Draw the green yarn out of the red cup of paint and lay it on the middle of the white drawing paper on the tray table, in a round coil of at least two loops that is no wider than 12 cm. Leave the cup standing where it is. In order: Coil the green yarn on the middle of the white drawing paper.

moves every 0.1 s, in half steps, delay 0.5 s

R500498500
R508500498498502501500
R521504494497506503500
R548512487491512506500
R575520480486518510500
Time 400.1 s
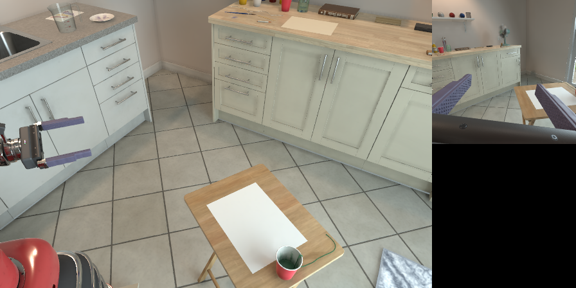C541 R399648425590507543540521411128

R597528476483524513500
R609532473483526515500
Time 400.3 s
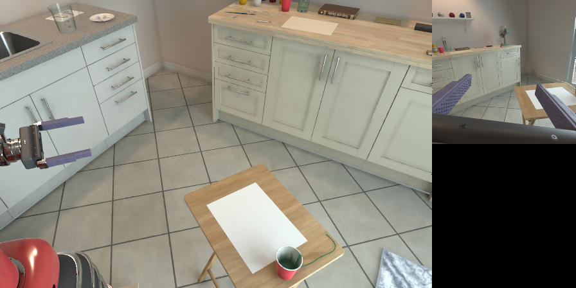C541 R400648425590508542540521411128

R612534472484524517500
R614534469484524517500
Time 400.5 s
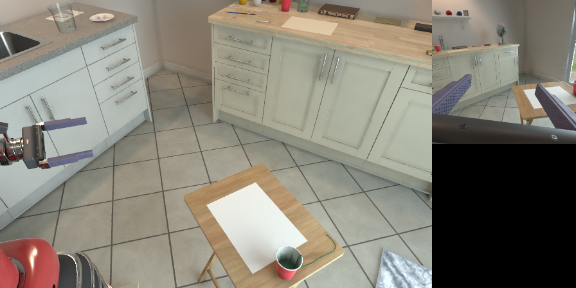C541 R404650424592510539536519409128

R614534471484522519500
R614536471487520520500
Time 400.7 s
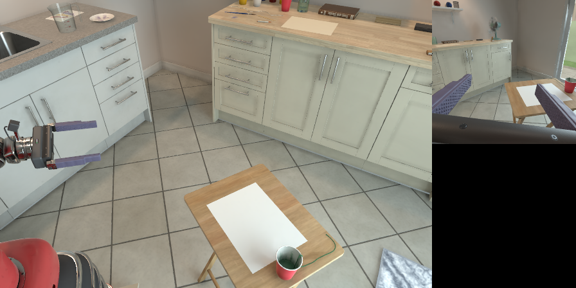C541 R413652422594516530528515405128

R613534473491518519500
R613534473492516517500
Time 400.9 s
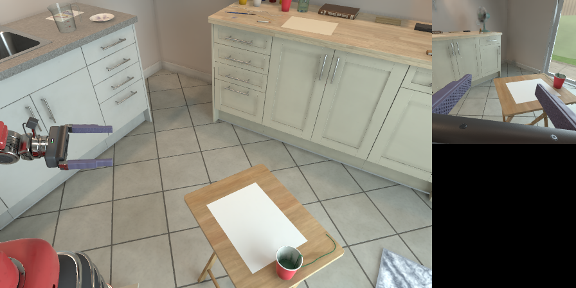C541 R425656419595523521519511402128

R613532473492514517500
R613532473494512516500
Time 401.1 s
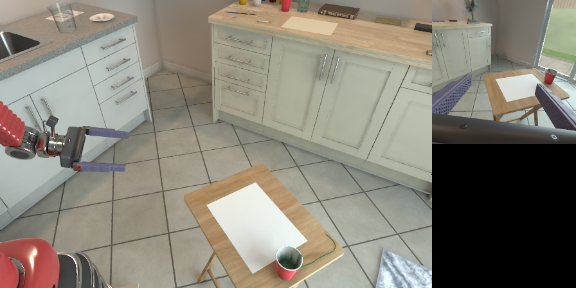C541 R436660416595530512510506401128

R612532476496512516500
R612534476498510515500
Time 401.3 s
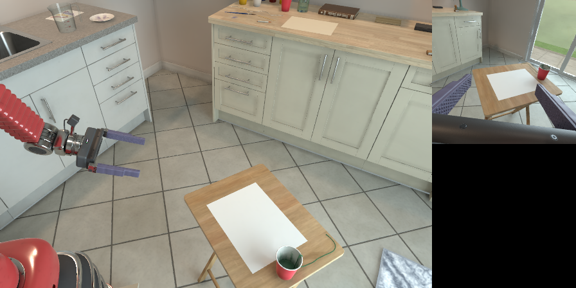C541 R448664413593536504504503400128

R614532477499508513500
R614530477499508513489
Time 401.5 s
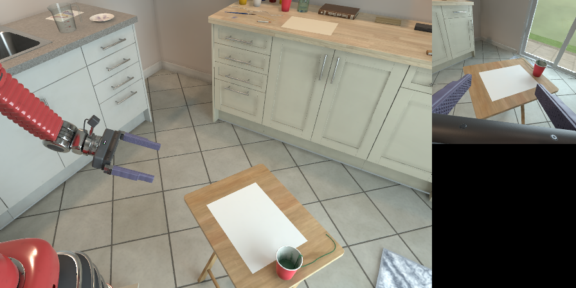C541 R459667410591542499498500400128

R613530480501506510500
R613530480500506508479
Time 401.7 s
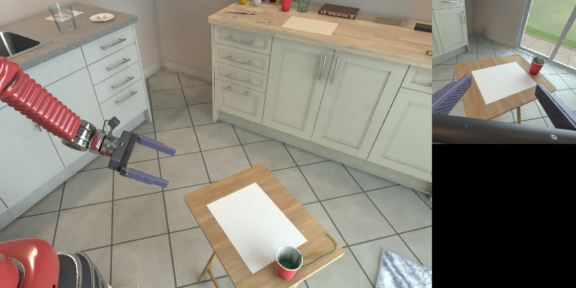C541 R473671407588548493493498400128

R615532479502504506500
R615532479502504506476
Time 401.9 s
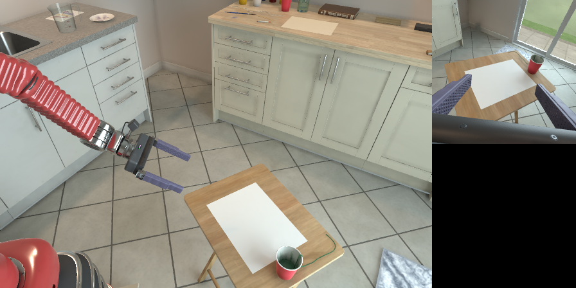C541 R482674406586551491491498400128

R615530479504504505500
R613530480503502503483
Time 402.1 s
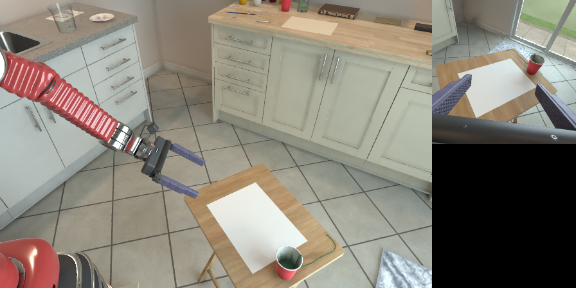C541 R493677403583554489488497401128

R615530479502502501500
R615532481502502501487
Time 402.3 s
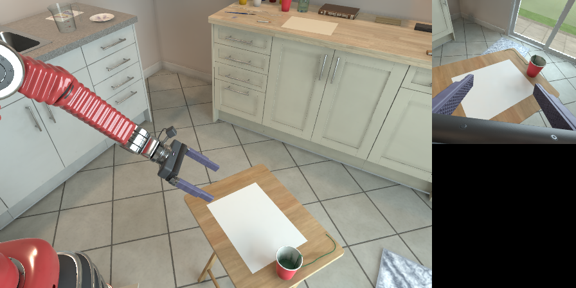C541 R505681401582556487486497401111

R615532481
R613532482502500499488
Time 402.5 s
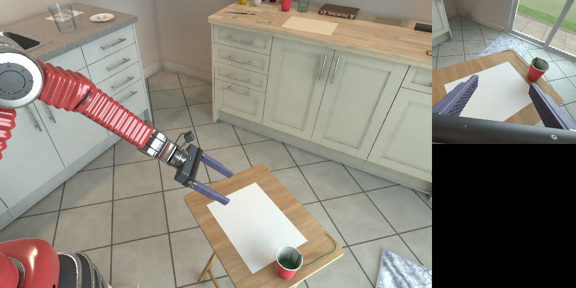C541 R516684399580558486485497401096

R613534482
R615534481501500498488
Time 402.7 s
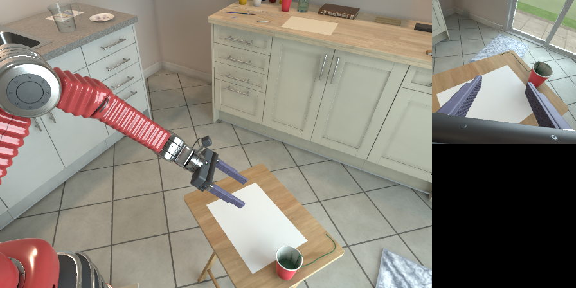C541 R528687397579559486484498401085

R615536481
R613536482501500496500
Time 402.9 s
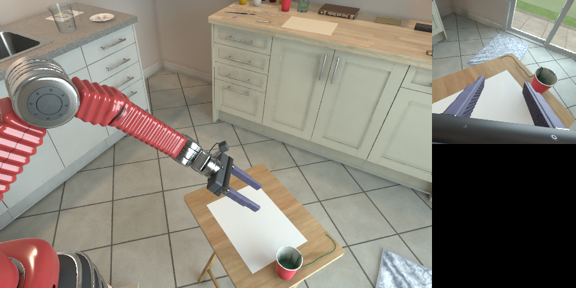C541 R539691395579560486483499401075

R611540482
R609542483501500496500
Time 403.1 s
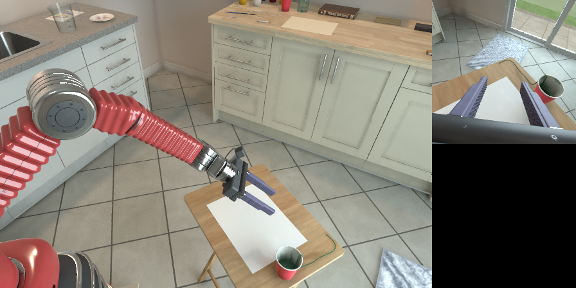C541 R551694393579560486483499401065

R600542485501500496500
R584542488
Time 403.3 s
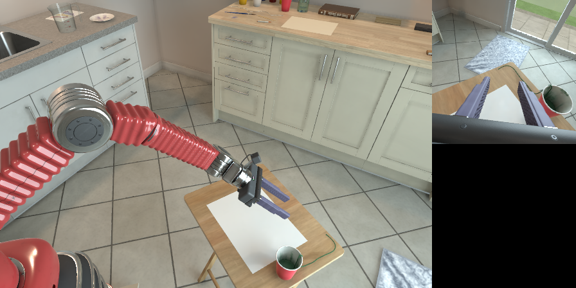C541 R562698390579560486483499402054

R561536494
R536528496
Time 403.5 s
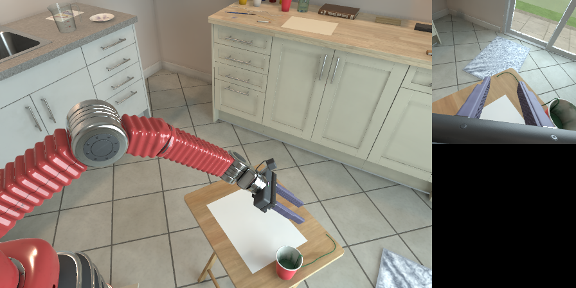C541 R573702388580559485482499402054

R517516502
hold
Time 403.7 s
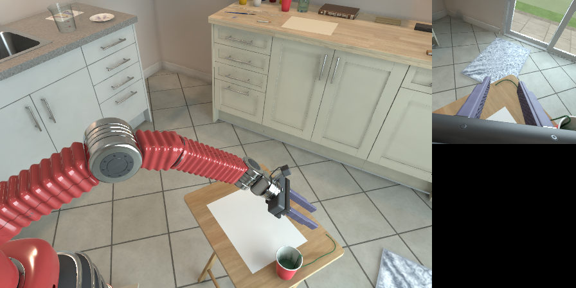C541 R584707386580558485482500402054

hold
hold
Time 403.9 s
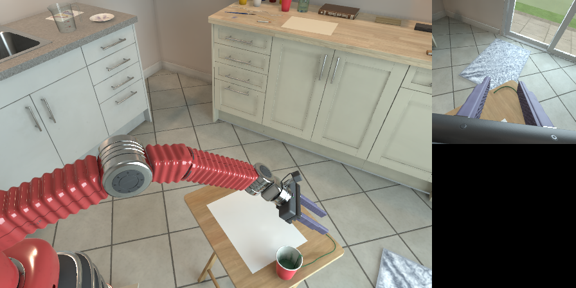C541 R590711385580558485482500402054

hold
hold
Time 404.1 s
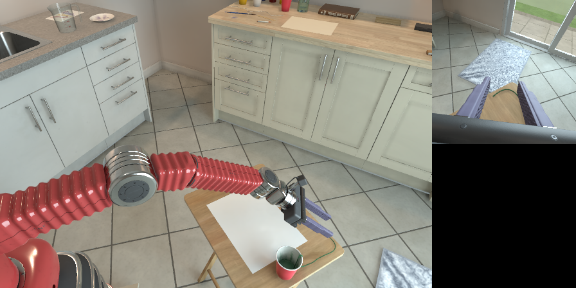C541 R592713385580558485482500402054

hold
hold
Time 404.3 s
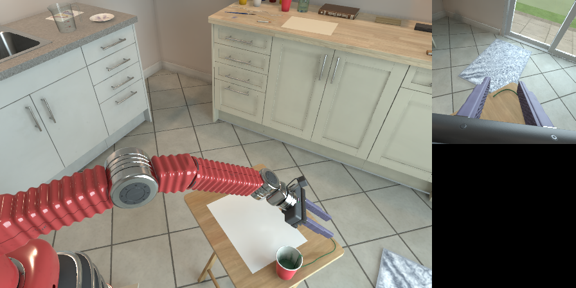C541 R593713385581557485482500402054

R501496502
hold
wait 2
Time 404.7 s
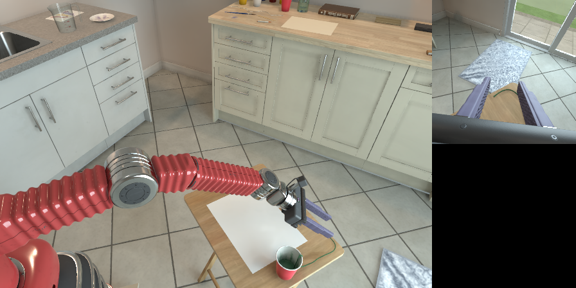C541 R593713385581557485482500402054

R502508501499500498473
R505518503499500496500
R510536506498498494500
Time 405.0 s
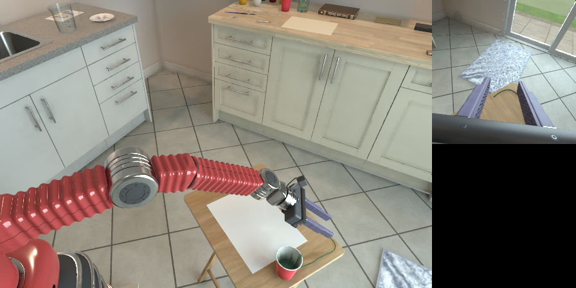C541 R593713385581557485482500402054

R516546504498498492500
R517548502
R516540500501500496500
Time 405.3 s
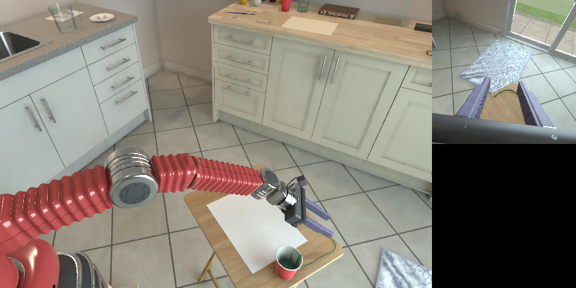C541 R593713386581557485482500402054

R515528500
R510524499499500498500
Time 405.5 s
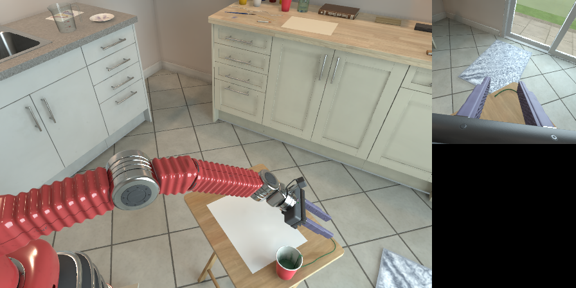C541 R594718386582555486483500401043

R508516500
R506514498
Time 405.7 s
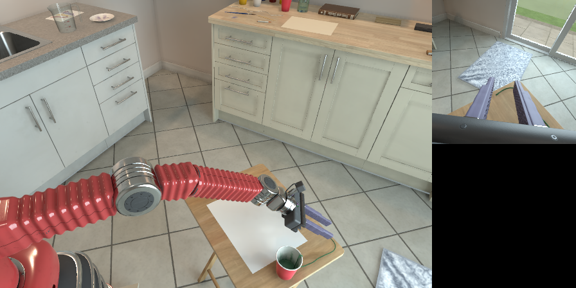C541 R596723386583554485483500401027

hold
hold
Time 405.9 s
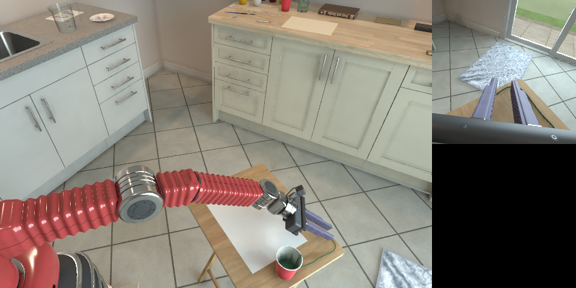C541 R597726386583553485483500402027

hold
R500502500
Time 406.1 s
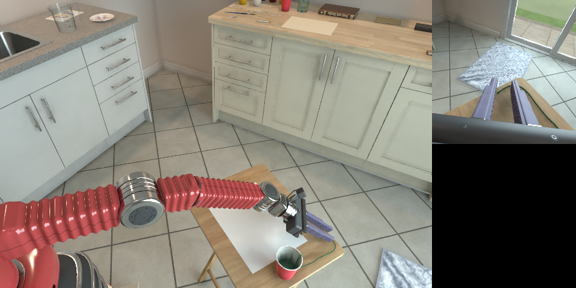C541 R597728386584553485483500402027

R500506500
R500506500
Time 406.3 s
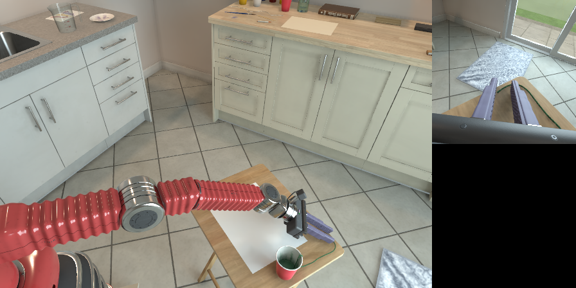C541 R598729386584553485483500402027

hold
hold
R498506499501500502473
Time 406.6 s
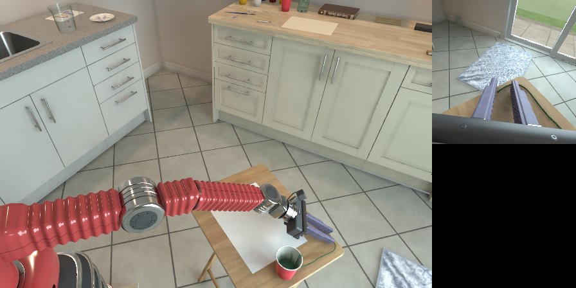C541 R598729386584553485483500402027

hold
hold
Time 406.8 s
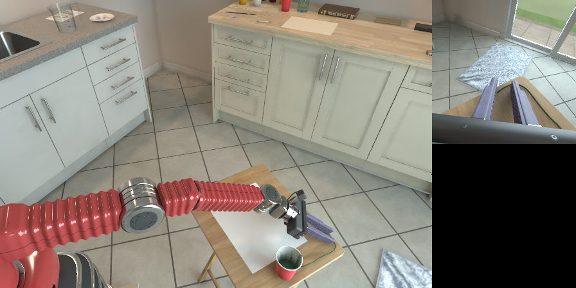C541 R598729386584552485483500401027

hold
hold
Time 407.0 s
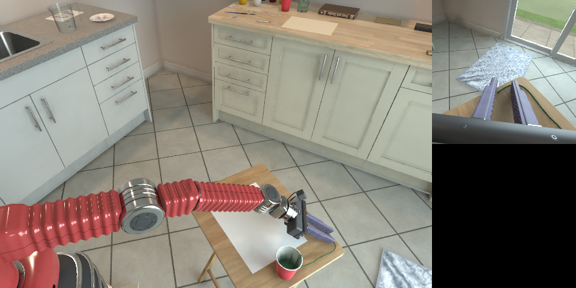C541 R598729386584552485483500401027

hold
hold
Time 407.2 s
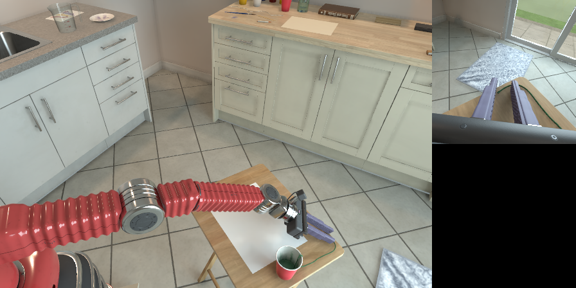C541 R598729386584552485483500401027

hold
hold
hold
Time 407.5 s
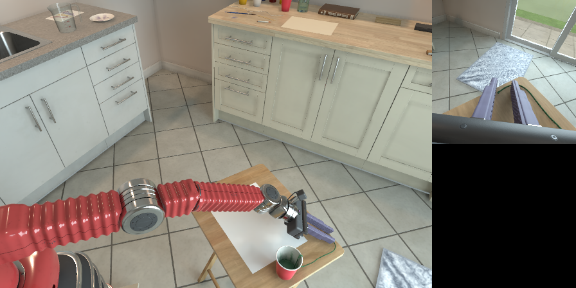C541 R598729386584552485483500401027

hold
R495496497502500506500
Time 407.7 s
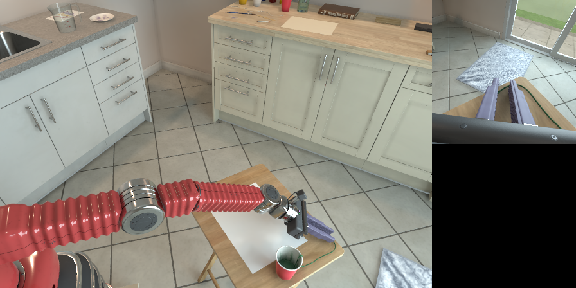C541 R598729386584552485483500401011

R493484496502500514500
R492456492503500520500
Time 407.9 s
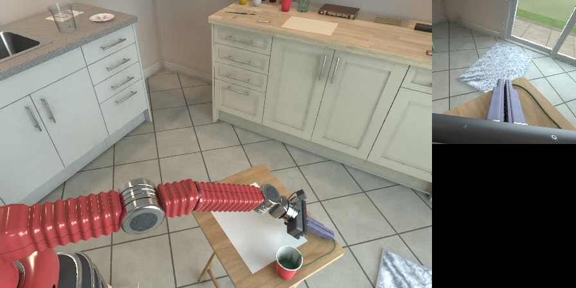C541 R598729386584552485483500401000

R487430489504500524500
R479410483506500529500
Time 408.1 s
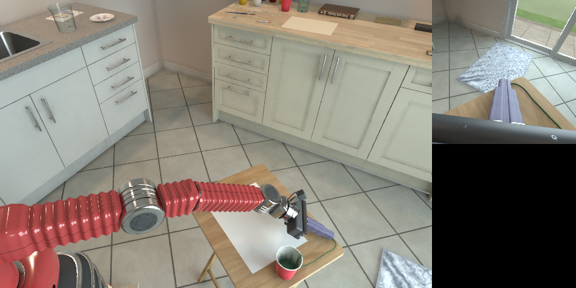C541 R598729386584552485483500401000

R469404477505500532500
R460402474505500534500
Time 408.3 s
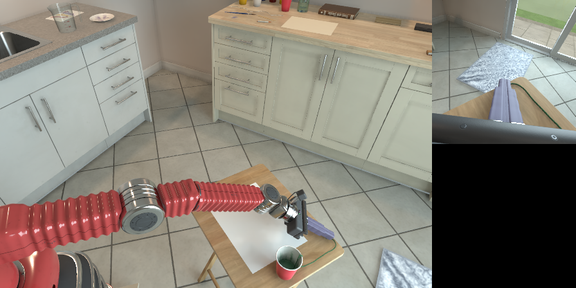C541 R598728386583554486483500401000

R452408469506500536500
R446412463507500535500
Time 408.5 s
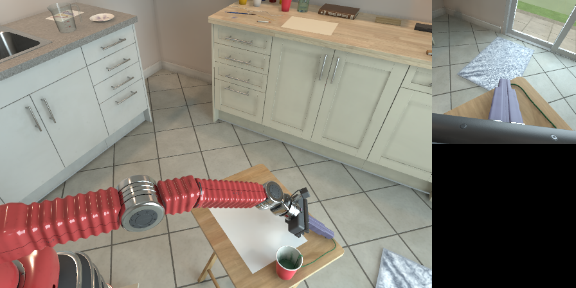C541 R597723385579560486483500401000

R441418458507500533500
R434424456504502530500
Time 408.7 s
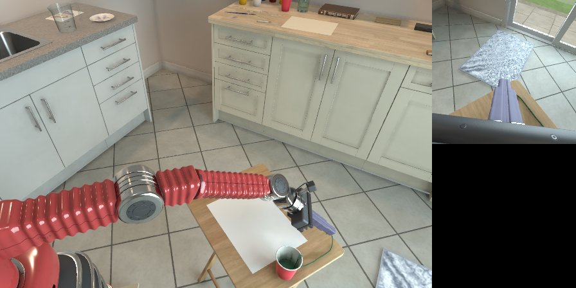C541 R595714383572568487483500402000

R431430452503502526500
R427432451504502522500
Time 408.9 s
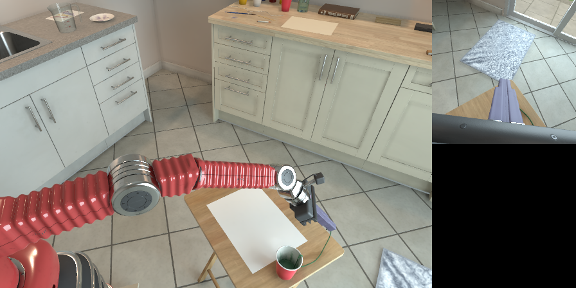C541 R590703380562578489483500401000

R426430448502500516500
R431426450501500512500
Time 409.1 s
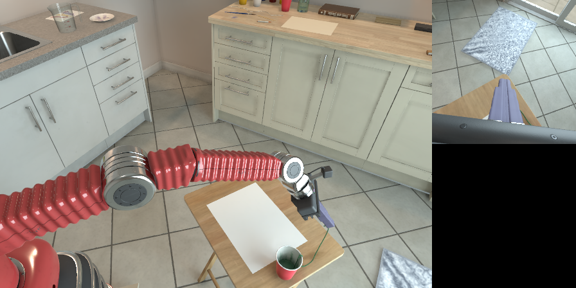C541 R586696377555583491483500401000

R436420455500502508500
R444414461500502506500
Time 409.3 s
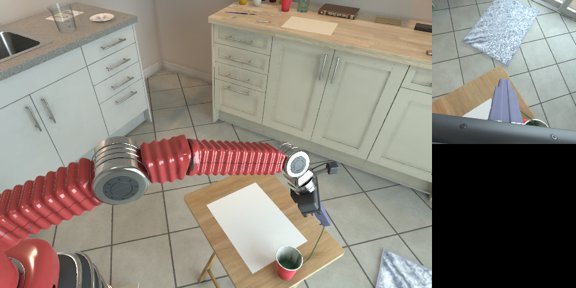C541 R577687372546589492483500402000

R451406466499502504500
R462400473
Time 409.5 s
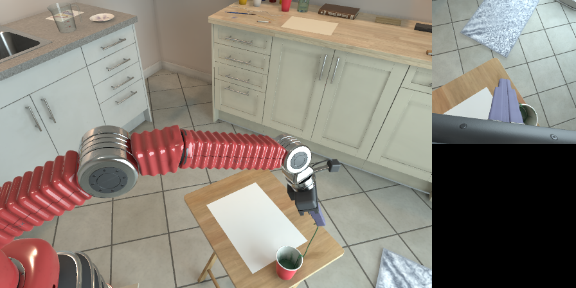C541 R572682368542591493482501402000

R470396479
R480392487
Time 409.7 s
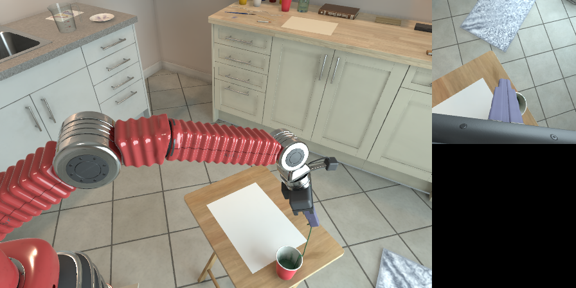C541 R565675363539592494483500401000

R489390491501500502500
R495390495
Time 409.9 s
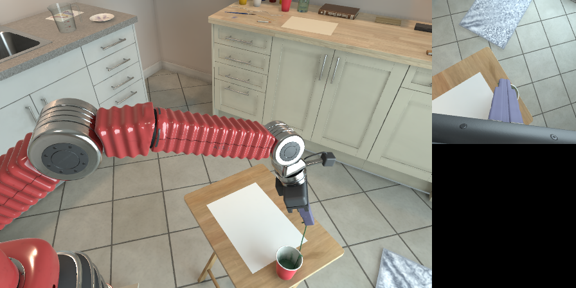C541 R560666359538592493482500402000

R498390499
R500390500
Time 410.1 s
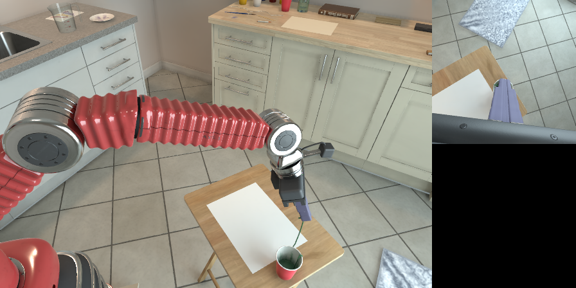C541 R556656357537593493482500402000

R500390500499500496500
R500390500498502492500
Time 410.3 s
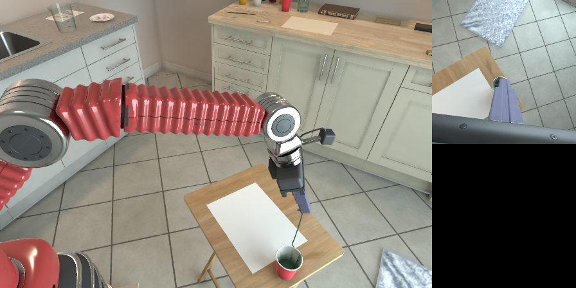C541 R554645356537593493482500402000

R498386501497500488500
R500388500496500485500
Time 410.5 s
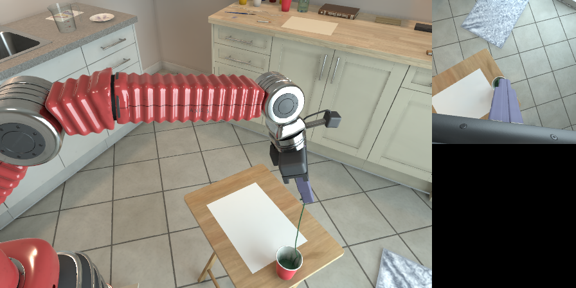C541 R554634355537593494482500402000

R500386500497500480500
R501388502496500478500
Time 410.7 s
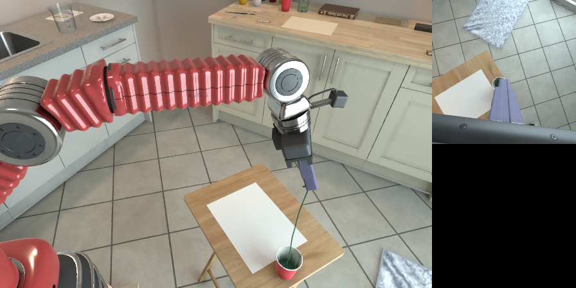C541 R554623355537593493482500402000

R500386500496500476500
R498388501496500476500
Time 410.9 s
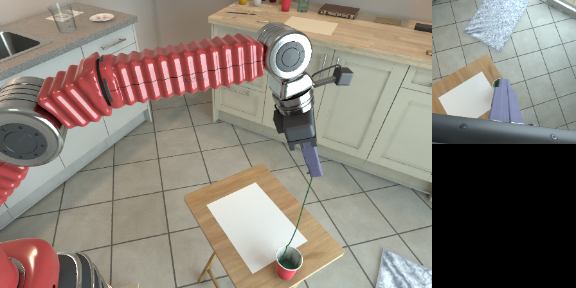C541 R554612356540591493481500402000

R498392499496500476500
R498406501496500478500
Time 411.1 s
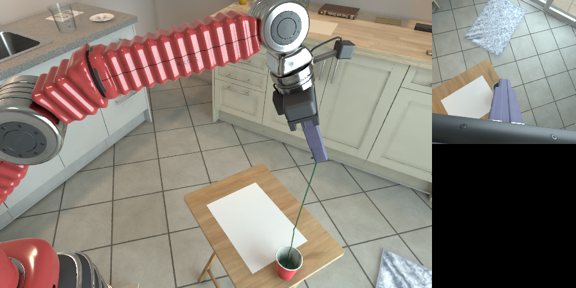C541 R554600355545589491482500402000

R500424500497500482500
R500444500496500486500
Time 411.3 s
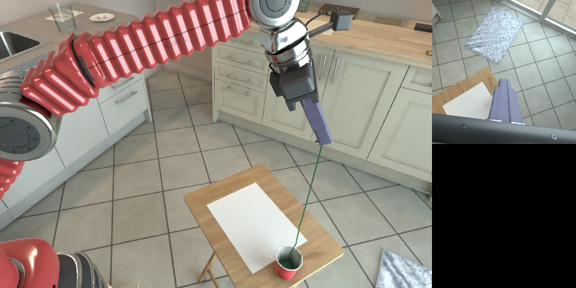C541 R554586356553584490482500402000

R500466500497500490500
R501484502498500494500
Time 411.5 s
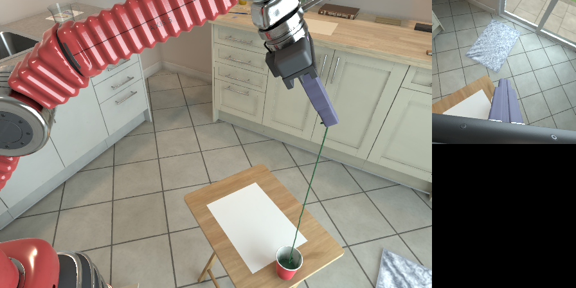C541 R553578356558580489482500402000

hold
hold
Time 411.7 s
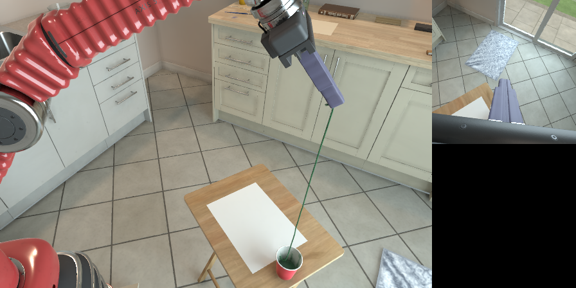C541 R553569356564576488482500402000

hold
hold
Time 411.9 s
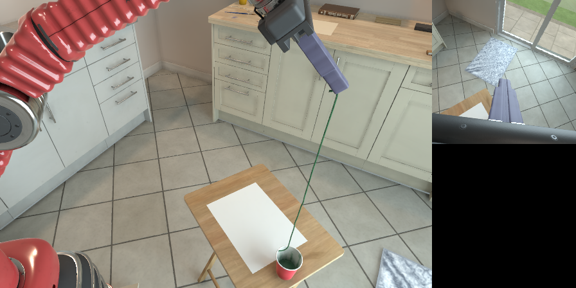C541 R553564356567573487482500402000

R499498502
R498498509
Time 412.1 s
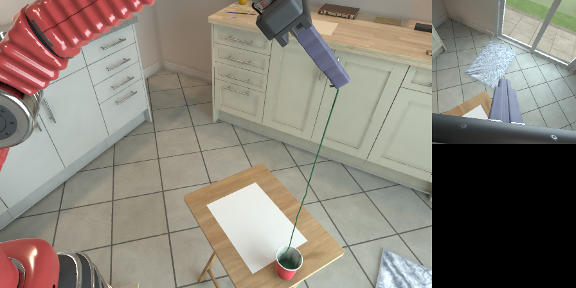C541 R553563356568572487482500402000

R496496522
R493498535
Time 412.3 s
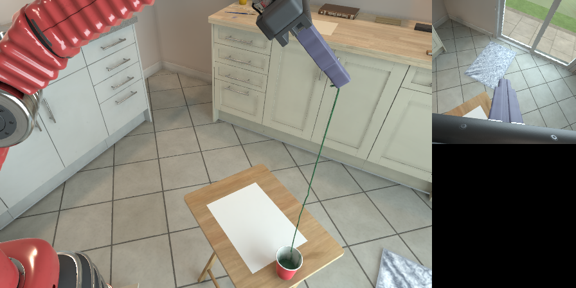C541 R553563356568572487482500402000

R488500549
R487506559
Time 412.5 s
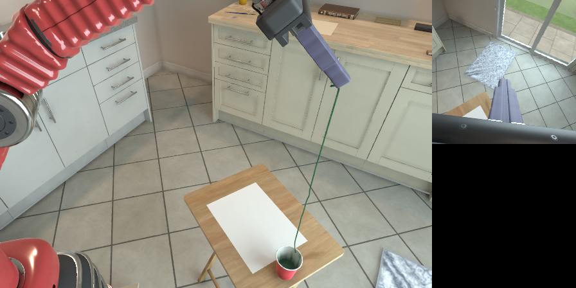C541 R553563356568572487482500402000

R485518568
R485532575501500504500
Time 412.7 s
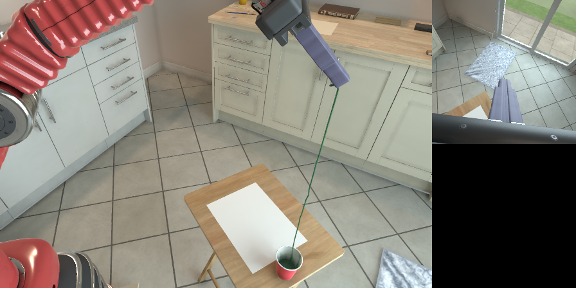C541 R553563357568572487482500402000

R483546575502500508500
R484558577503500512500
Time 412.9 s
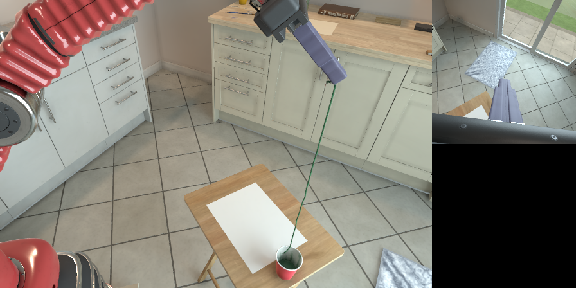C541 R552563362569572487482500402000

R483564575504500514500
R485570575504500514500
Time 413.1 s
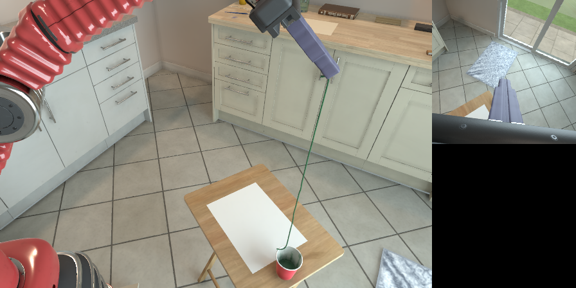C541 R551564367569572487482500402000

R486572570501500512500
R487570566501500512500
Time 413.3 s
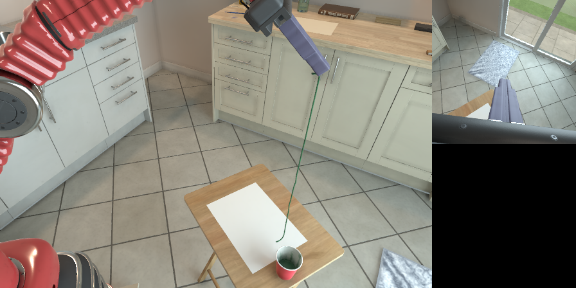C541 R549568375567573487482500402000

R488562555503500510500
R491554542502500508500
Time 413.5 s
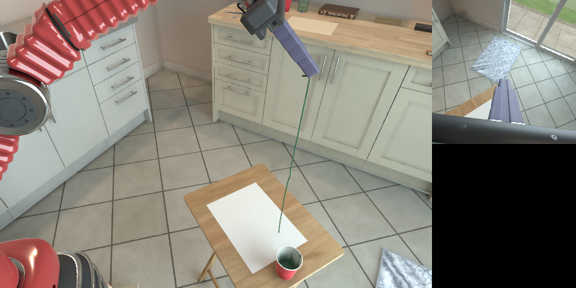C541 R547574382564575488482500402000

R493538527
R498526515501500504500
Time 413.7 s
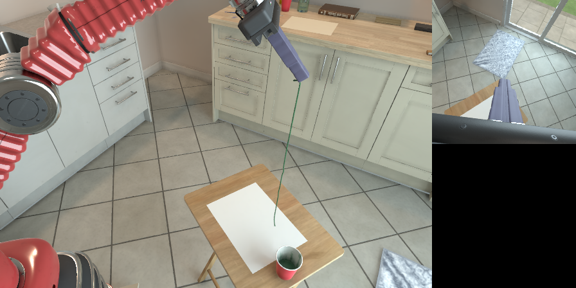C541 R546581390561578489481500402000

R499508504
R501504502
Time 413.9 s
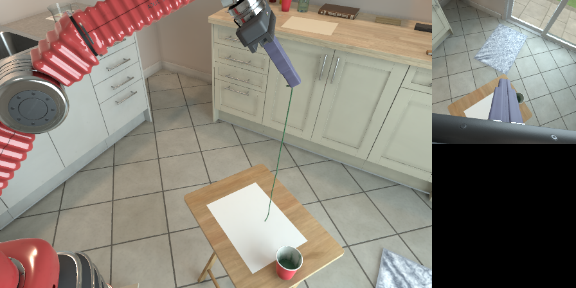C541 R544590397557581489481500402000

R500498500
hold
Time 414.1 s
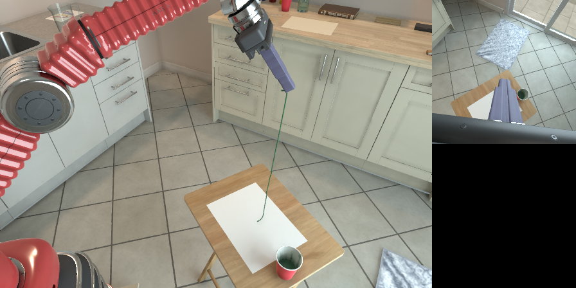C541 R544594400556582489481500402000

hold
hold
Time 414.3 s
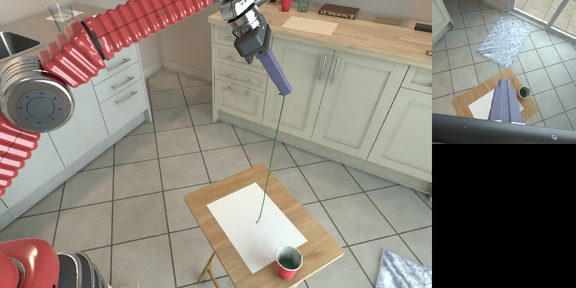C541 R543596401555583489481500402000

R496504509
R491512519501500502500
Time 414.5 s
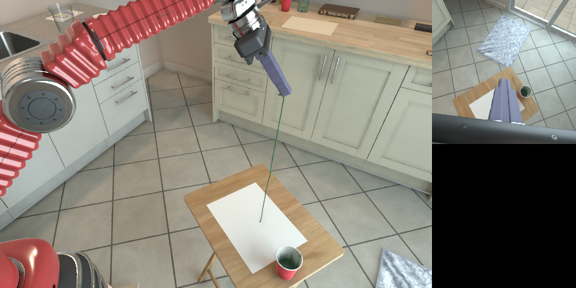C541 R543597402555583489481500402000

R486518525501500504500
R485518521502500506500
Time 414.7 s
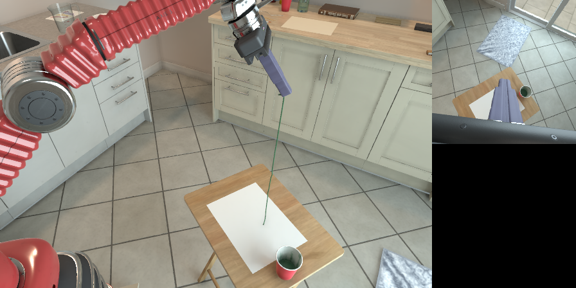C541 R543597402555583489481500402000

R482518519502500506500
R479520516502500506500
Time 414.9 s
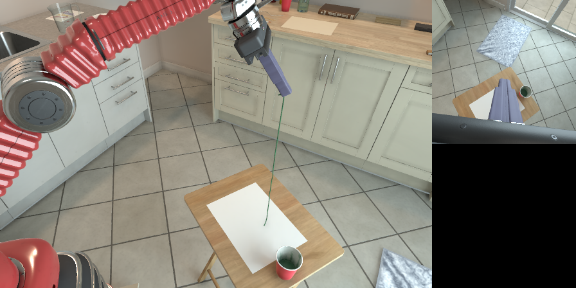C541 R543597402555583489481500402000

R476520513502500506500
R474522509502500506500
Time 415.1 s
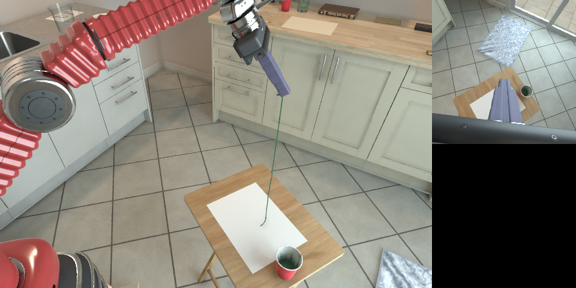C541 R542598404554583490481500402000

R471522506502500506500
R467524501500500508500
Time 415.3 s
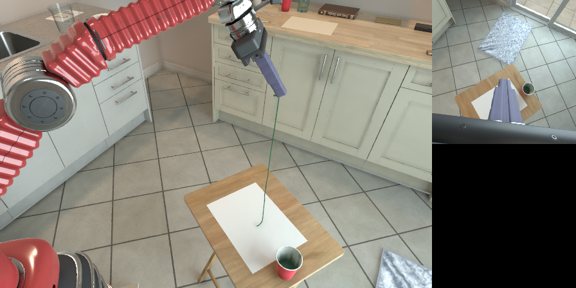C541 R541600406553584490481500402000

R469526492500500508500
R469528486502500508500
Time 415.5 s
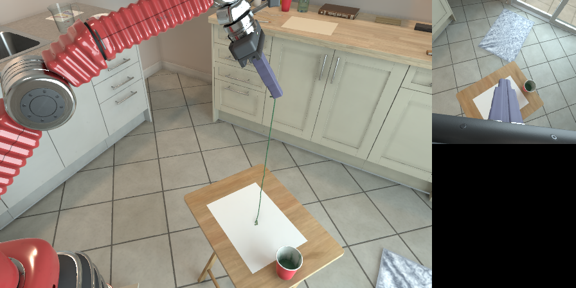C541 R538603408551585490481500402000

R473530476502500508500
R476530471502500508500
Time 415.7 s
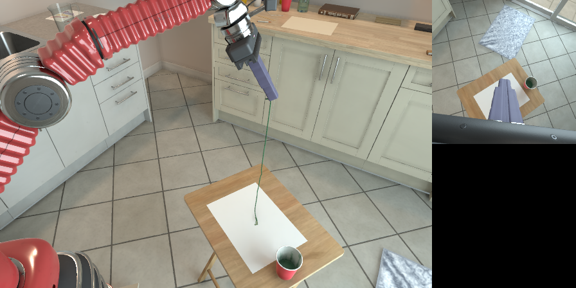C541 R536605409550586491481500402000

R484532465502500508500
R493532460502500508500
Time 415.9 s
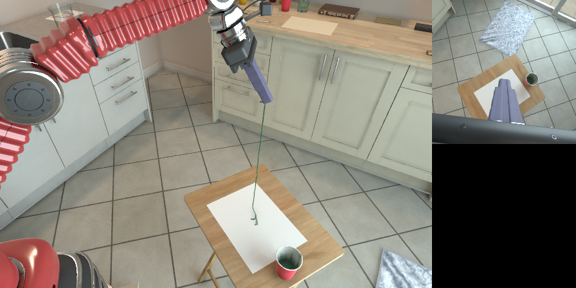C541 R532608408547588491481500402000

R505538457500500508500
R514536459500498508500
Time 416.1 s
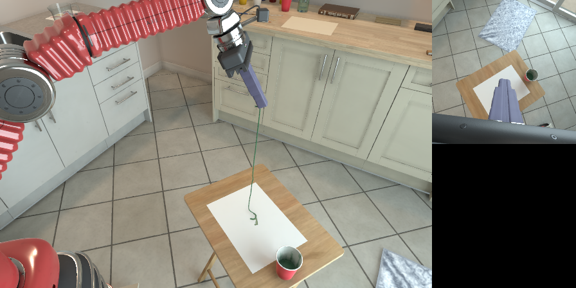C541 R529611407545589491481500402000

R525538464502500508500
R536538472502500506500
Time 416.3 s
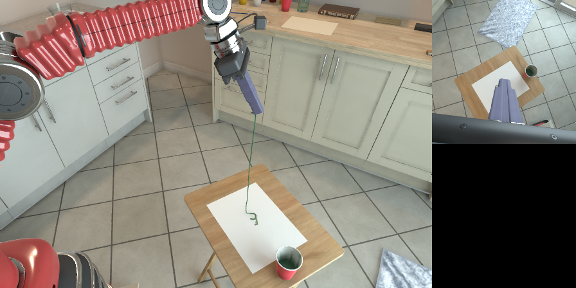C541 R527615403543590492481500402000

R545540482
R548540495501498502500
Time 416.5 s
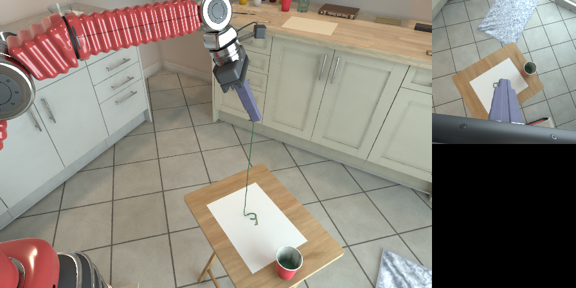C541 R527618400540591492481500402000

R548542510
R544544523500498500500
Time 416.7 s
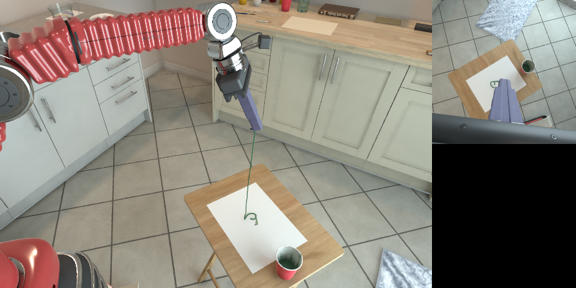C541 R529622395538592493482500402000

R533544539
R521544548500498500500
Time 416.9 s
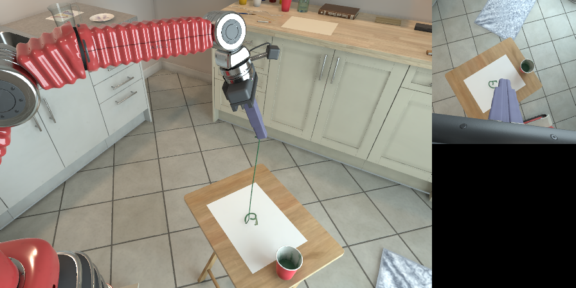C541 R532626393536593493482500402000

R506544552
R491546550500496500500
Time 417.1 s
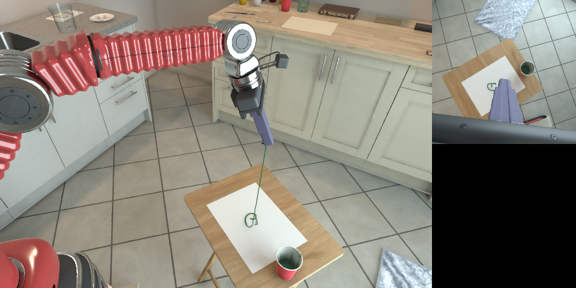C541 R537630393535593494482500402000

R475546544
R462546535499496498500
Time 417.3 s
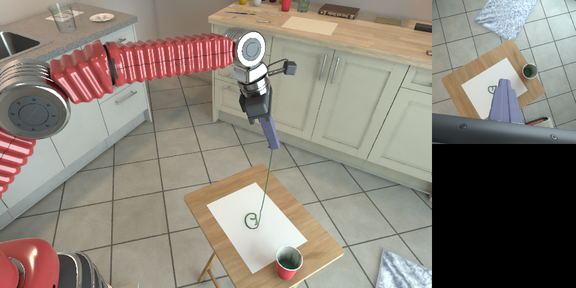C541 R542635395535593494483500402000

R453544519
R448546506500496500500
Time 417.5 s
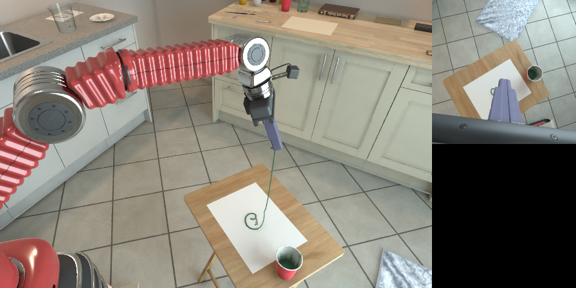C541 R543640401535593494483500401000

R449546487
R454548475501496502500
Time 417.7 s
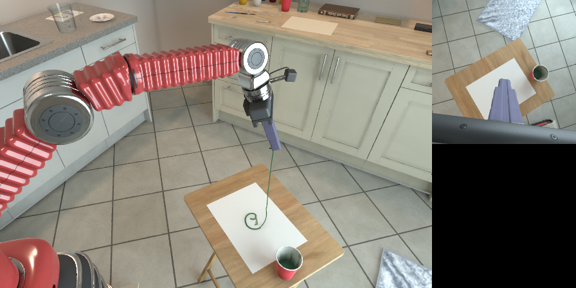C541 R541646407535593494484500401000

R467548461502496499500
R478550450500496500500
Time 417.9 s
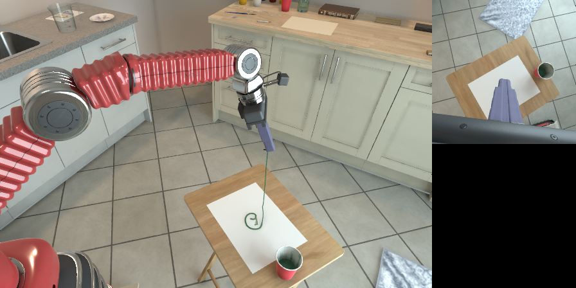C541 R538650409536593494485500401000

R494550448500496500500
R511550447
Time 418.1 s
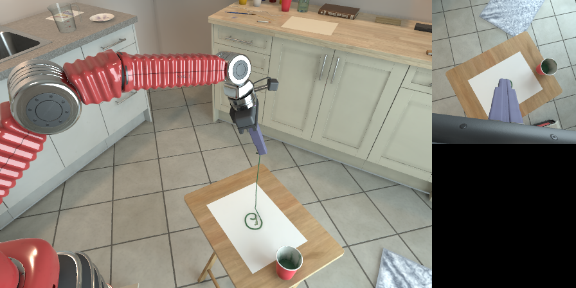C541 R532655409536593495486499401000

R527548455501496502500
R540550464
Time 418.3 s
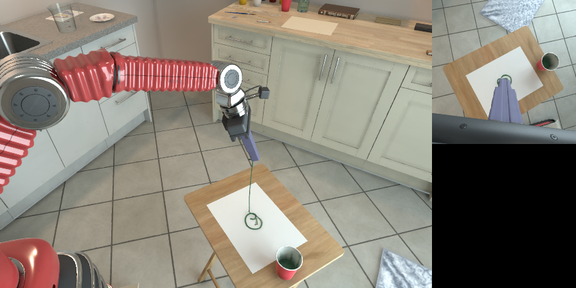C541 R528660406536593495488500401000

R551548480500496500500
R552550494500496500500
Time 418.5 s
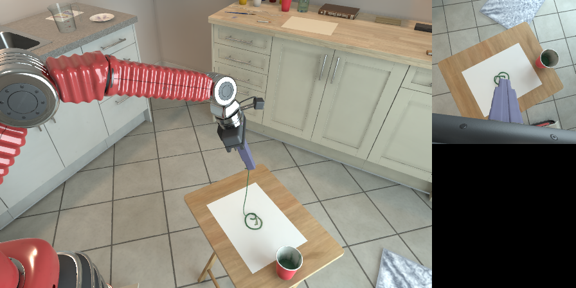C541 R526665401536593496489500401000

R552550515499496498500
R547552529499496498500
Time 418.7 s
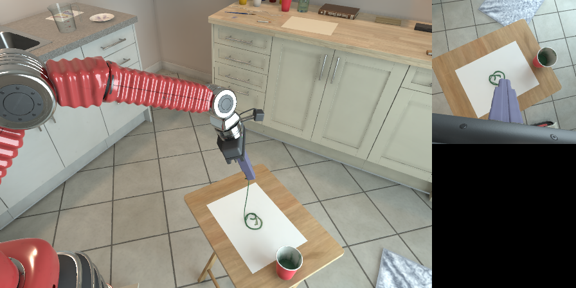C541 R528670396536593496490500400000

R534552542
R520550551500496500500
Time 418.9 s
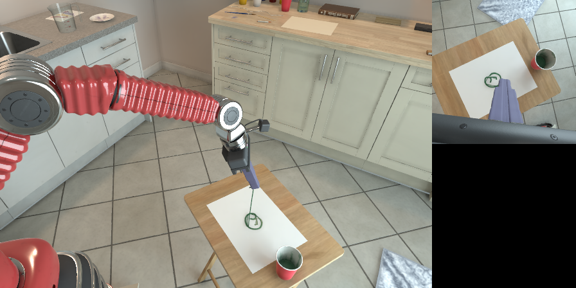C541 R532675393535593497491500400000

R501552556
R484552554
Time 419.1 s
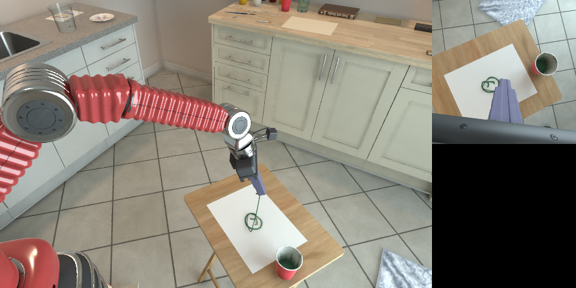C541 R539682393536593498493500400000

R466552544501498498500
R453554533501496498500
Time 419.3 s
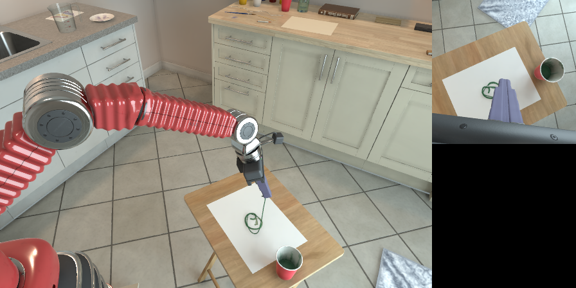C541 R542686396536593498494500400000

R445554513
R443556497500498500500
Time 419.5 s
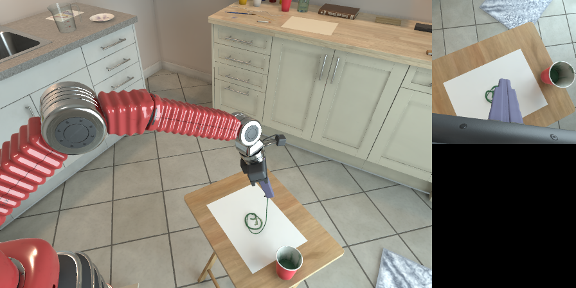C541 R544692401535593498495499400000

R452554476501498502500
R462556460501498502500
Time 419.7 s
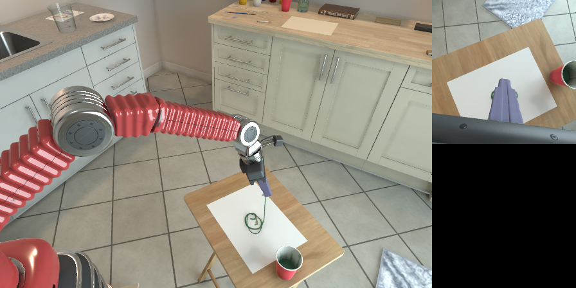C541 R541697407536593498496499400000

R482554449
R497552449
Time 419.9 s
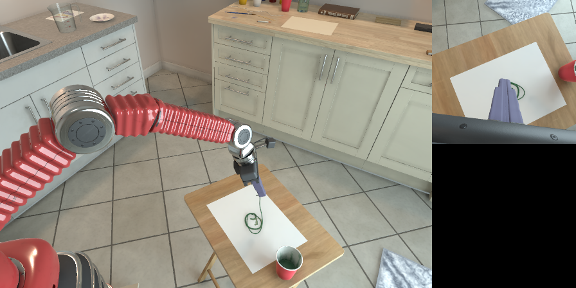C541 R536703409536593499497500400000

R513546455
R522540465
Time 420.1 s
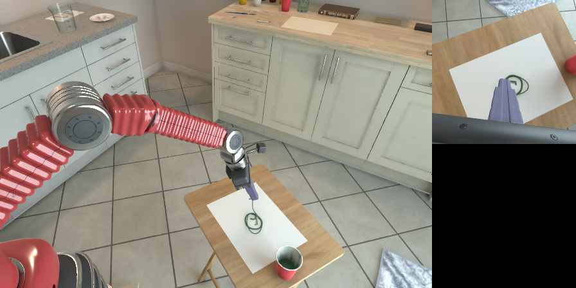C541 R530710408536593499498500400000

R525534477
R522526488
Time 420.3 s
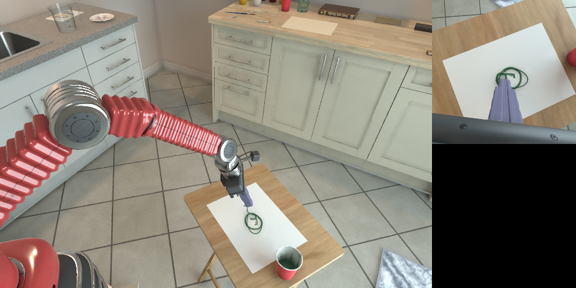C541 R527714404536593499498500400000

R513512494
R505504496
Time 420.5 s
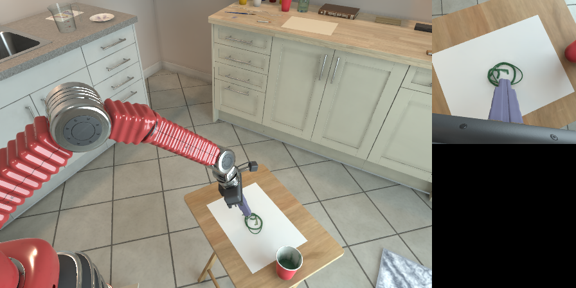C541 R528720399536593500498500400000

R502498499
hold
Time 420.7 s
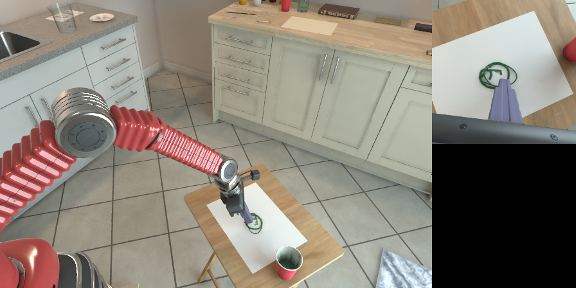C541 R530724396536593500498500400000

hold
R500496500500498500517
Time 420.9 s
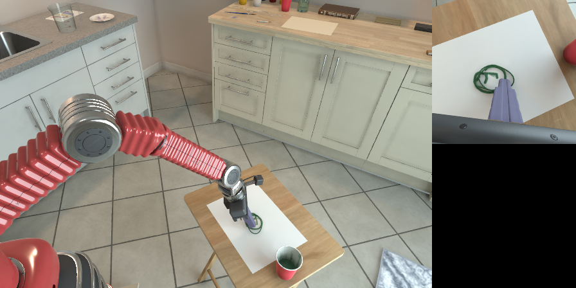C541 R532727395536593499498500400000

hold
R500498500500500500500
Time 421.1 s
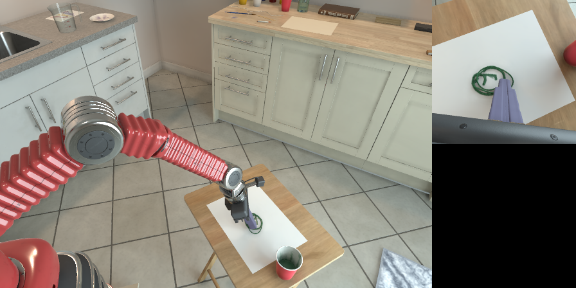C541 R532727394536593499498500400000

hold
hold
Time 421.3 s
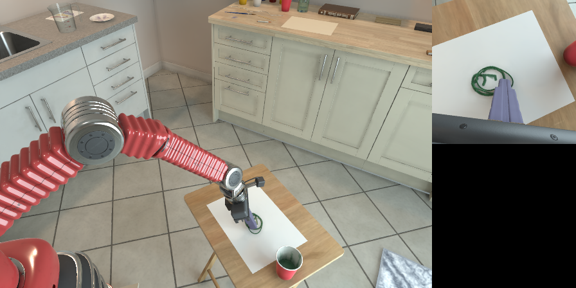C541 R532727395536593499498500400000

hold
R500492500500500500514
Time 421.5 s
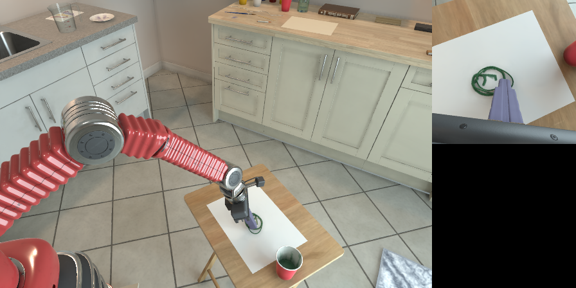C541 R532727395536593500499500400000

R500482500
R500480500
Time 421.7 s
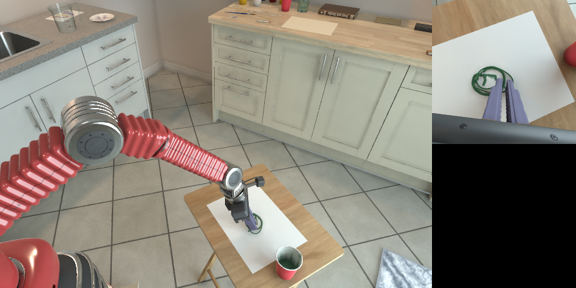C541 R532727395536593500499500400017

hold
hold
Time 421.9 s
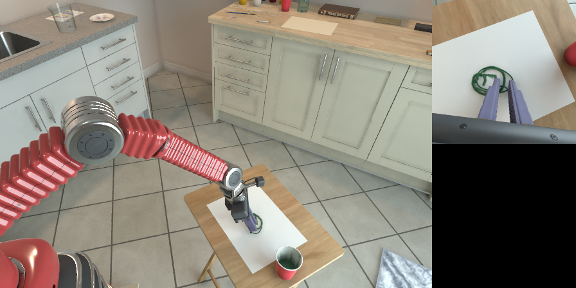C541 R532727395536593500499500400017

R500498500
hold
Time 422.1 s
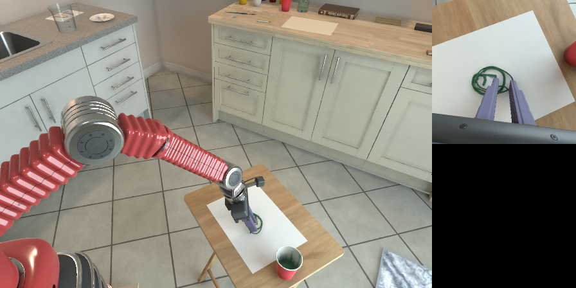C541 R532726395536593500499500400030

R500496500500500500507
R500486500
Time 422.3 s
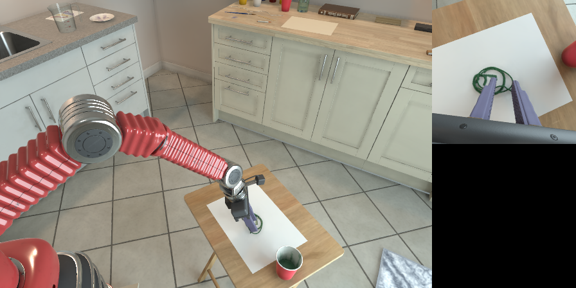C541 R532724395536593500499500400031

R498474501500500500540
R496450499500500500540
R489428499500500500540
R479406499500500500540
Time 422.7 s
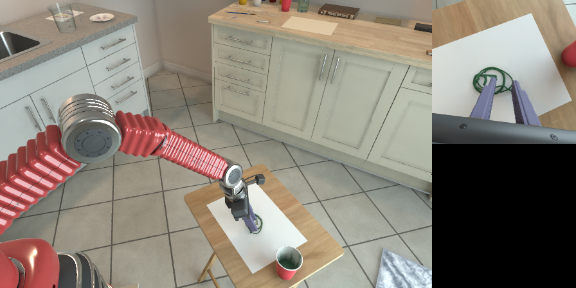C541 R532724395536593500499500400031

R471396502500500500540
R467400501500500500540
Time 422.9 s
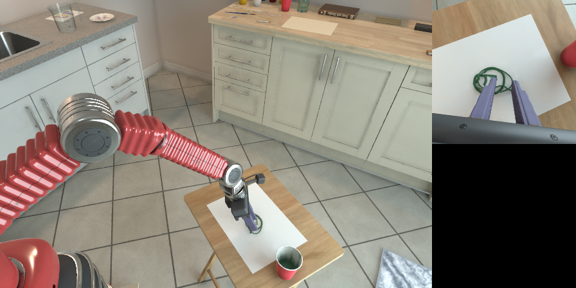C541 R532721395536593500499500400034

R469416500500500500540
R477442498499500502540
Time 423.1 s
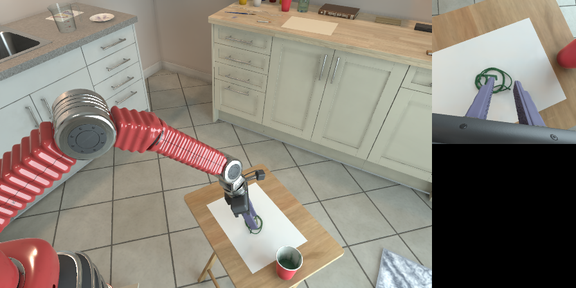C541 R531713395536593500499500400052

R485464498499500502540
R494484500500500500535
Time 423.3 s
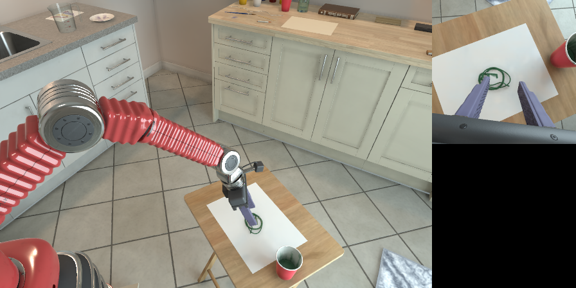C541 R529705395536593500499500400066

R498492501500500500500
hold
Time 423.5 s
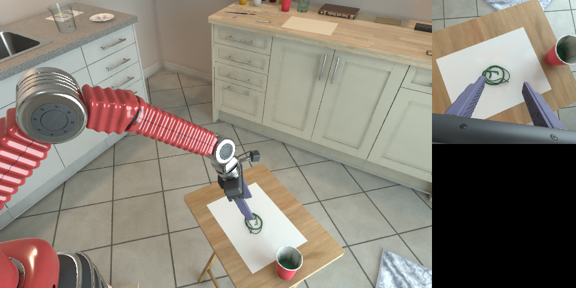C541 R525696395537593500499500400084

hold
hold
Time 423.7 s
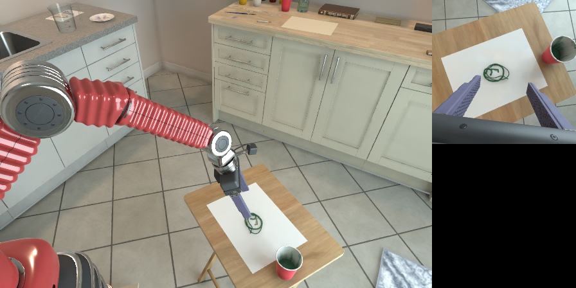C541 R524693395536593499499500400102

hold
hold
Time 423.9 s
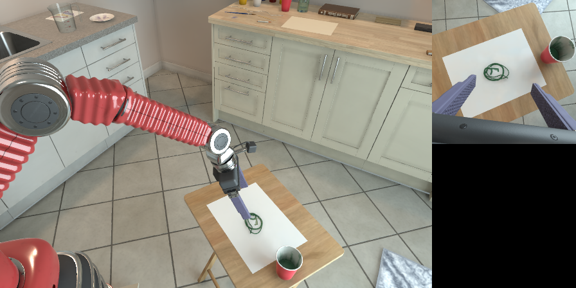C541 R523692395536593500499500400120

hold
hold
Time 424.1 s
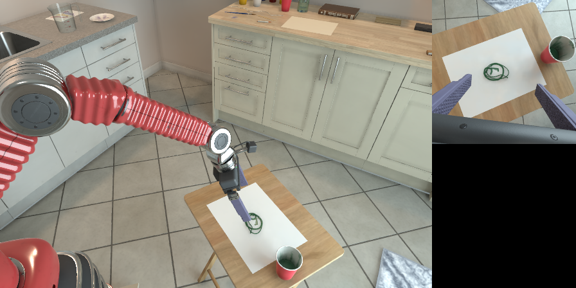C541 R524692395536593499499500400128

hold
hold
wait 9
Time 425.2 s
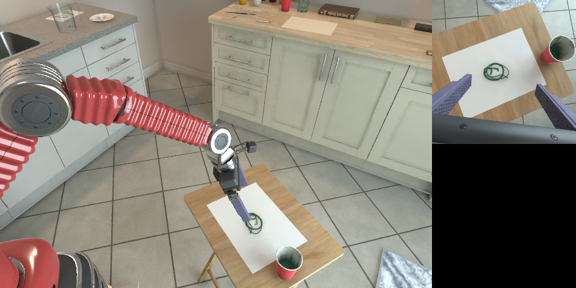C541 R524692395536593499499500400128

hold
hold
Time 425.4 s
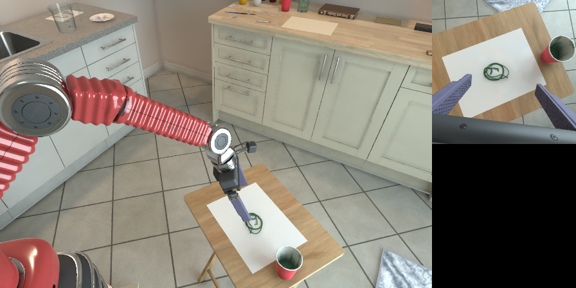C541 R524692395536593499499500400128

done
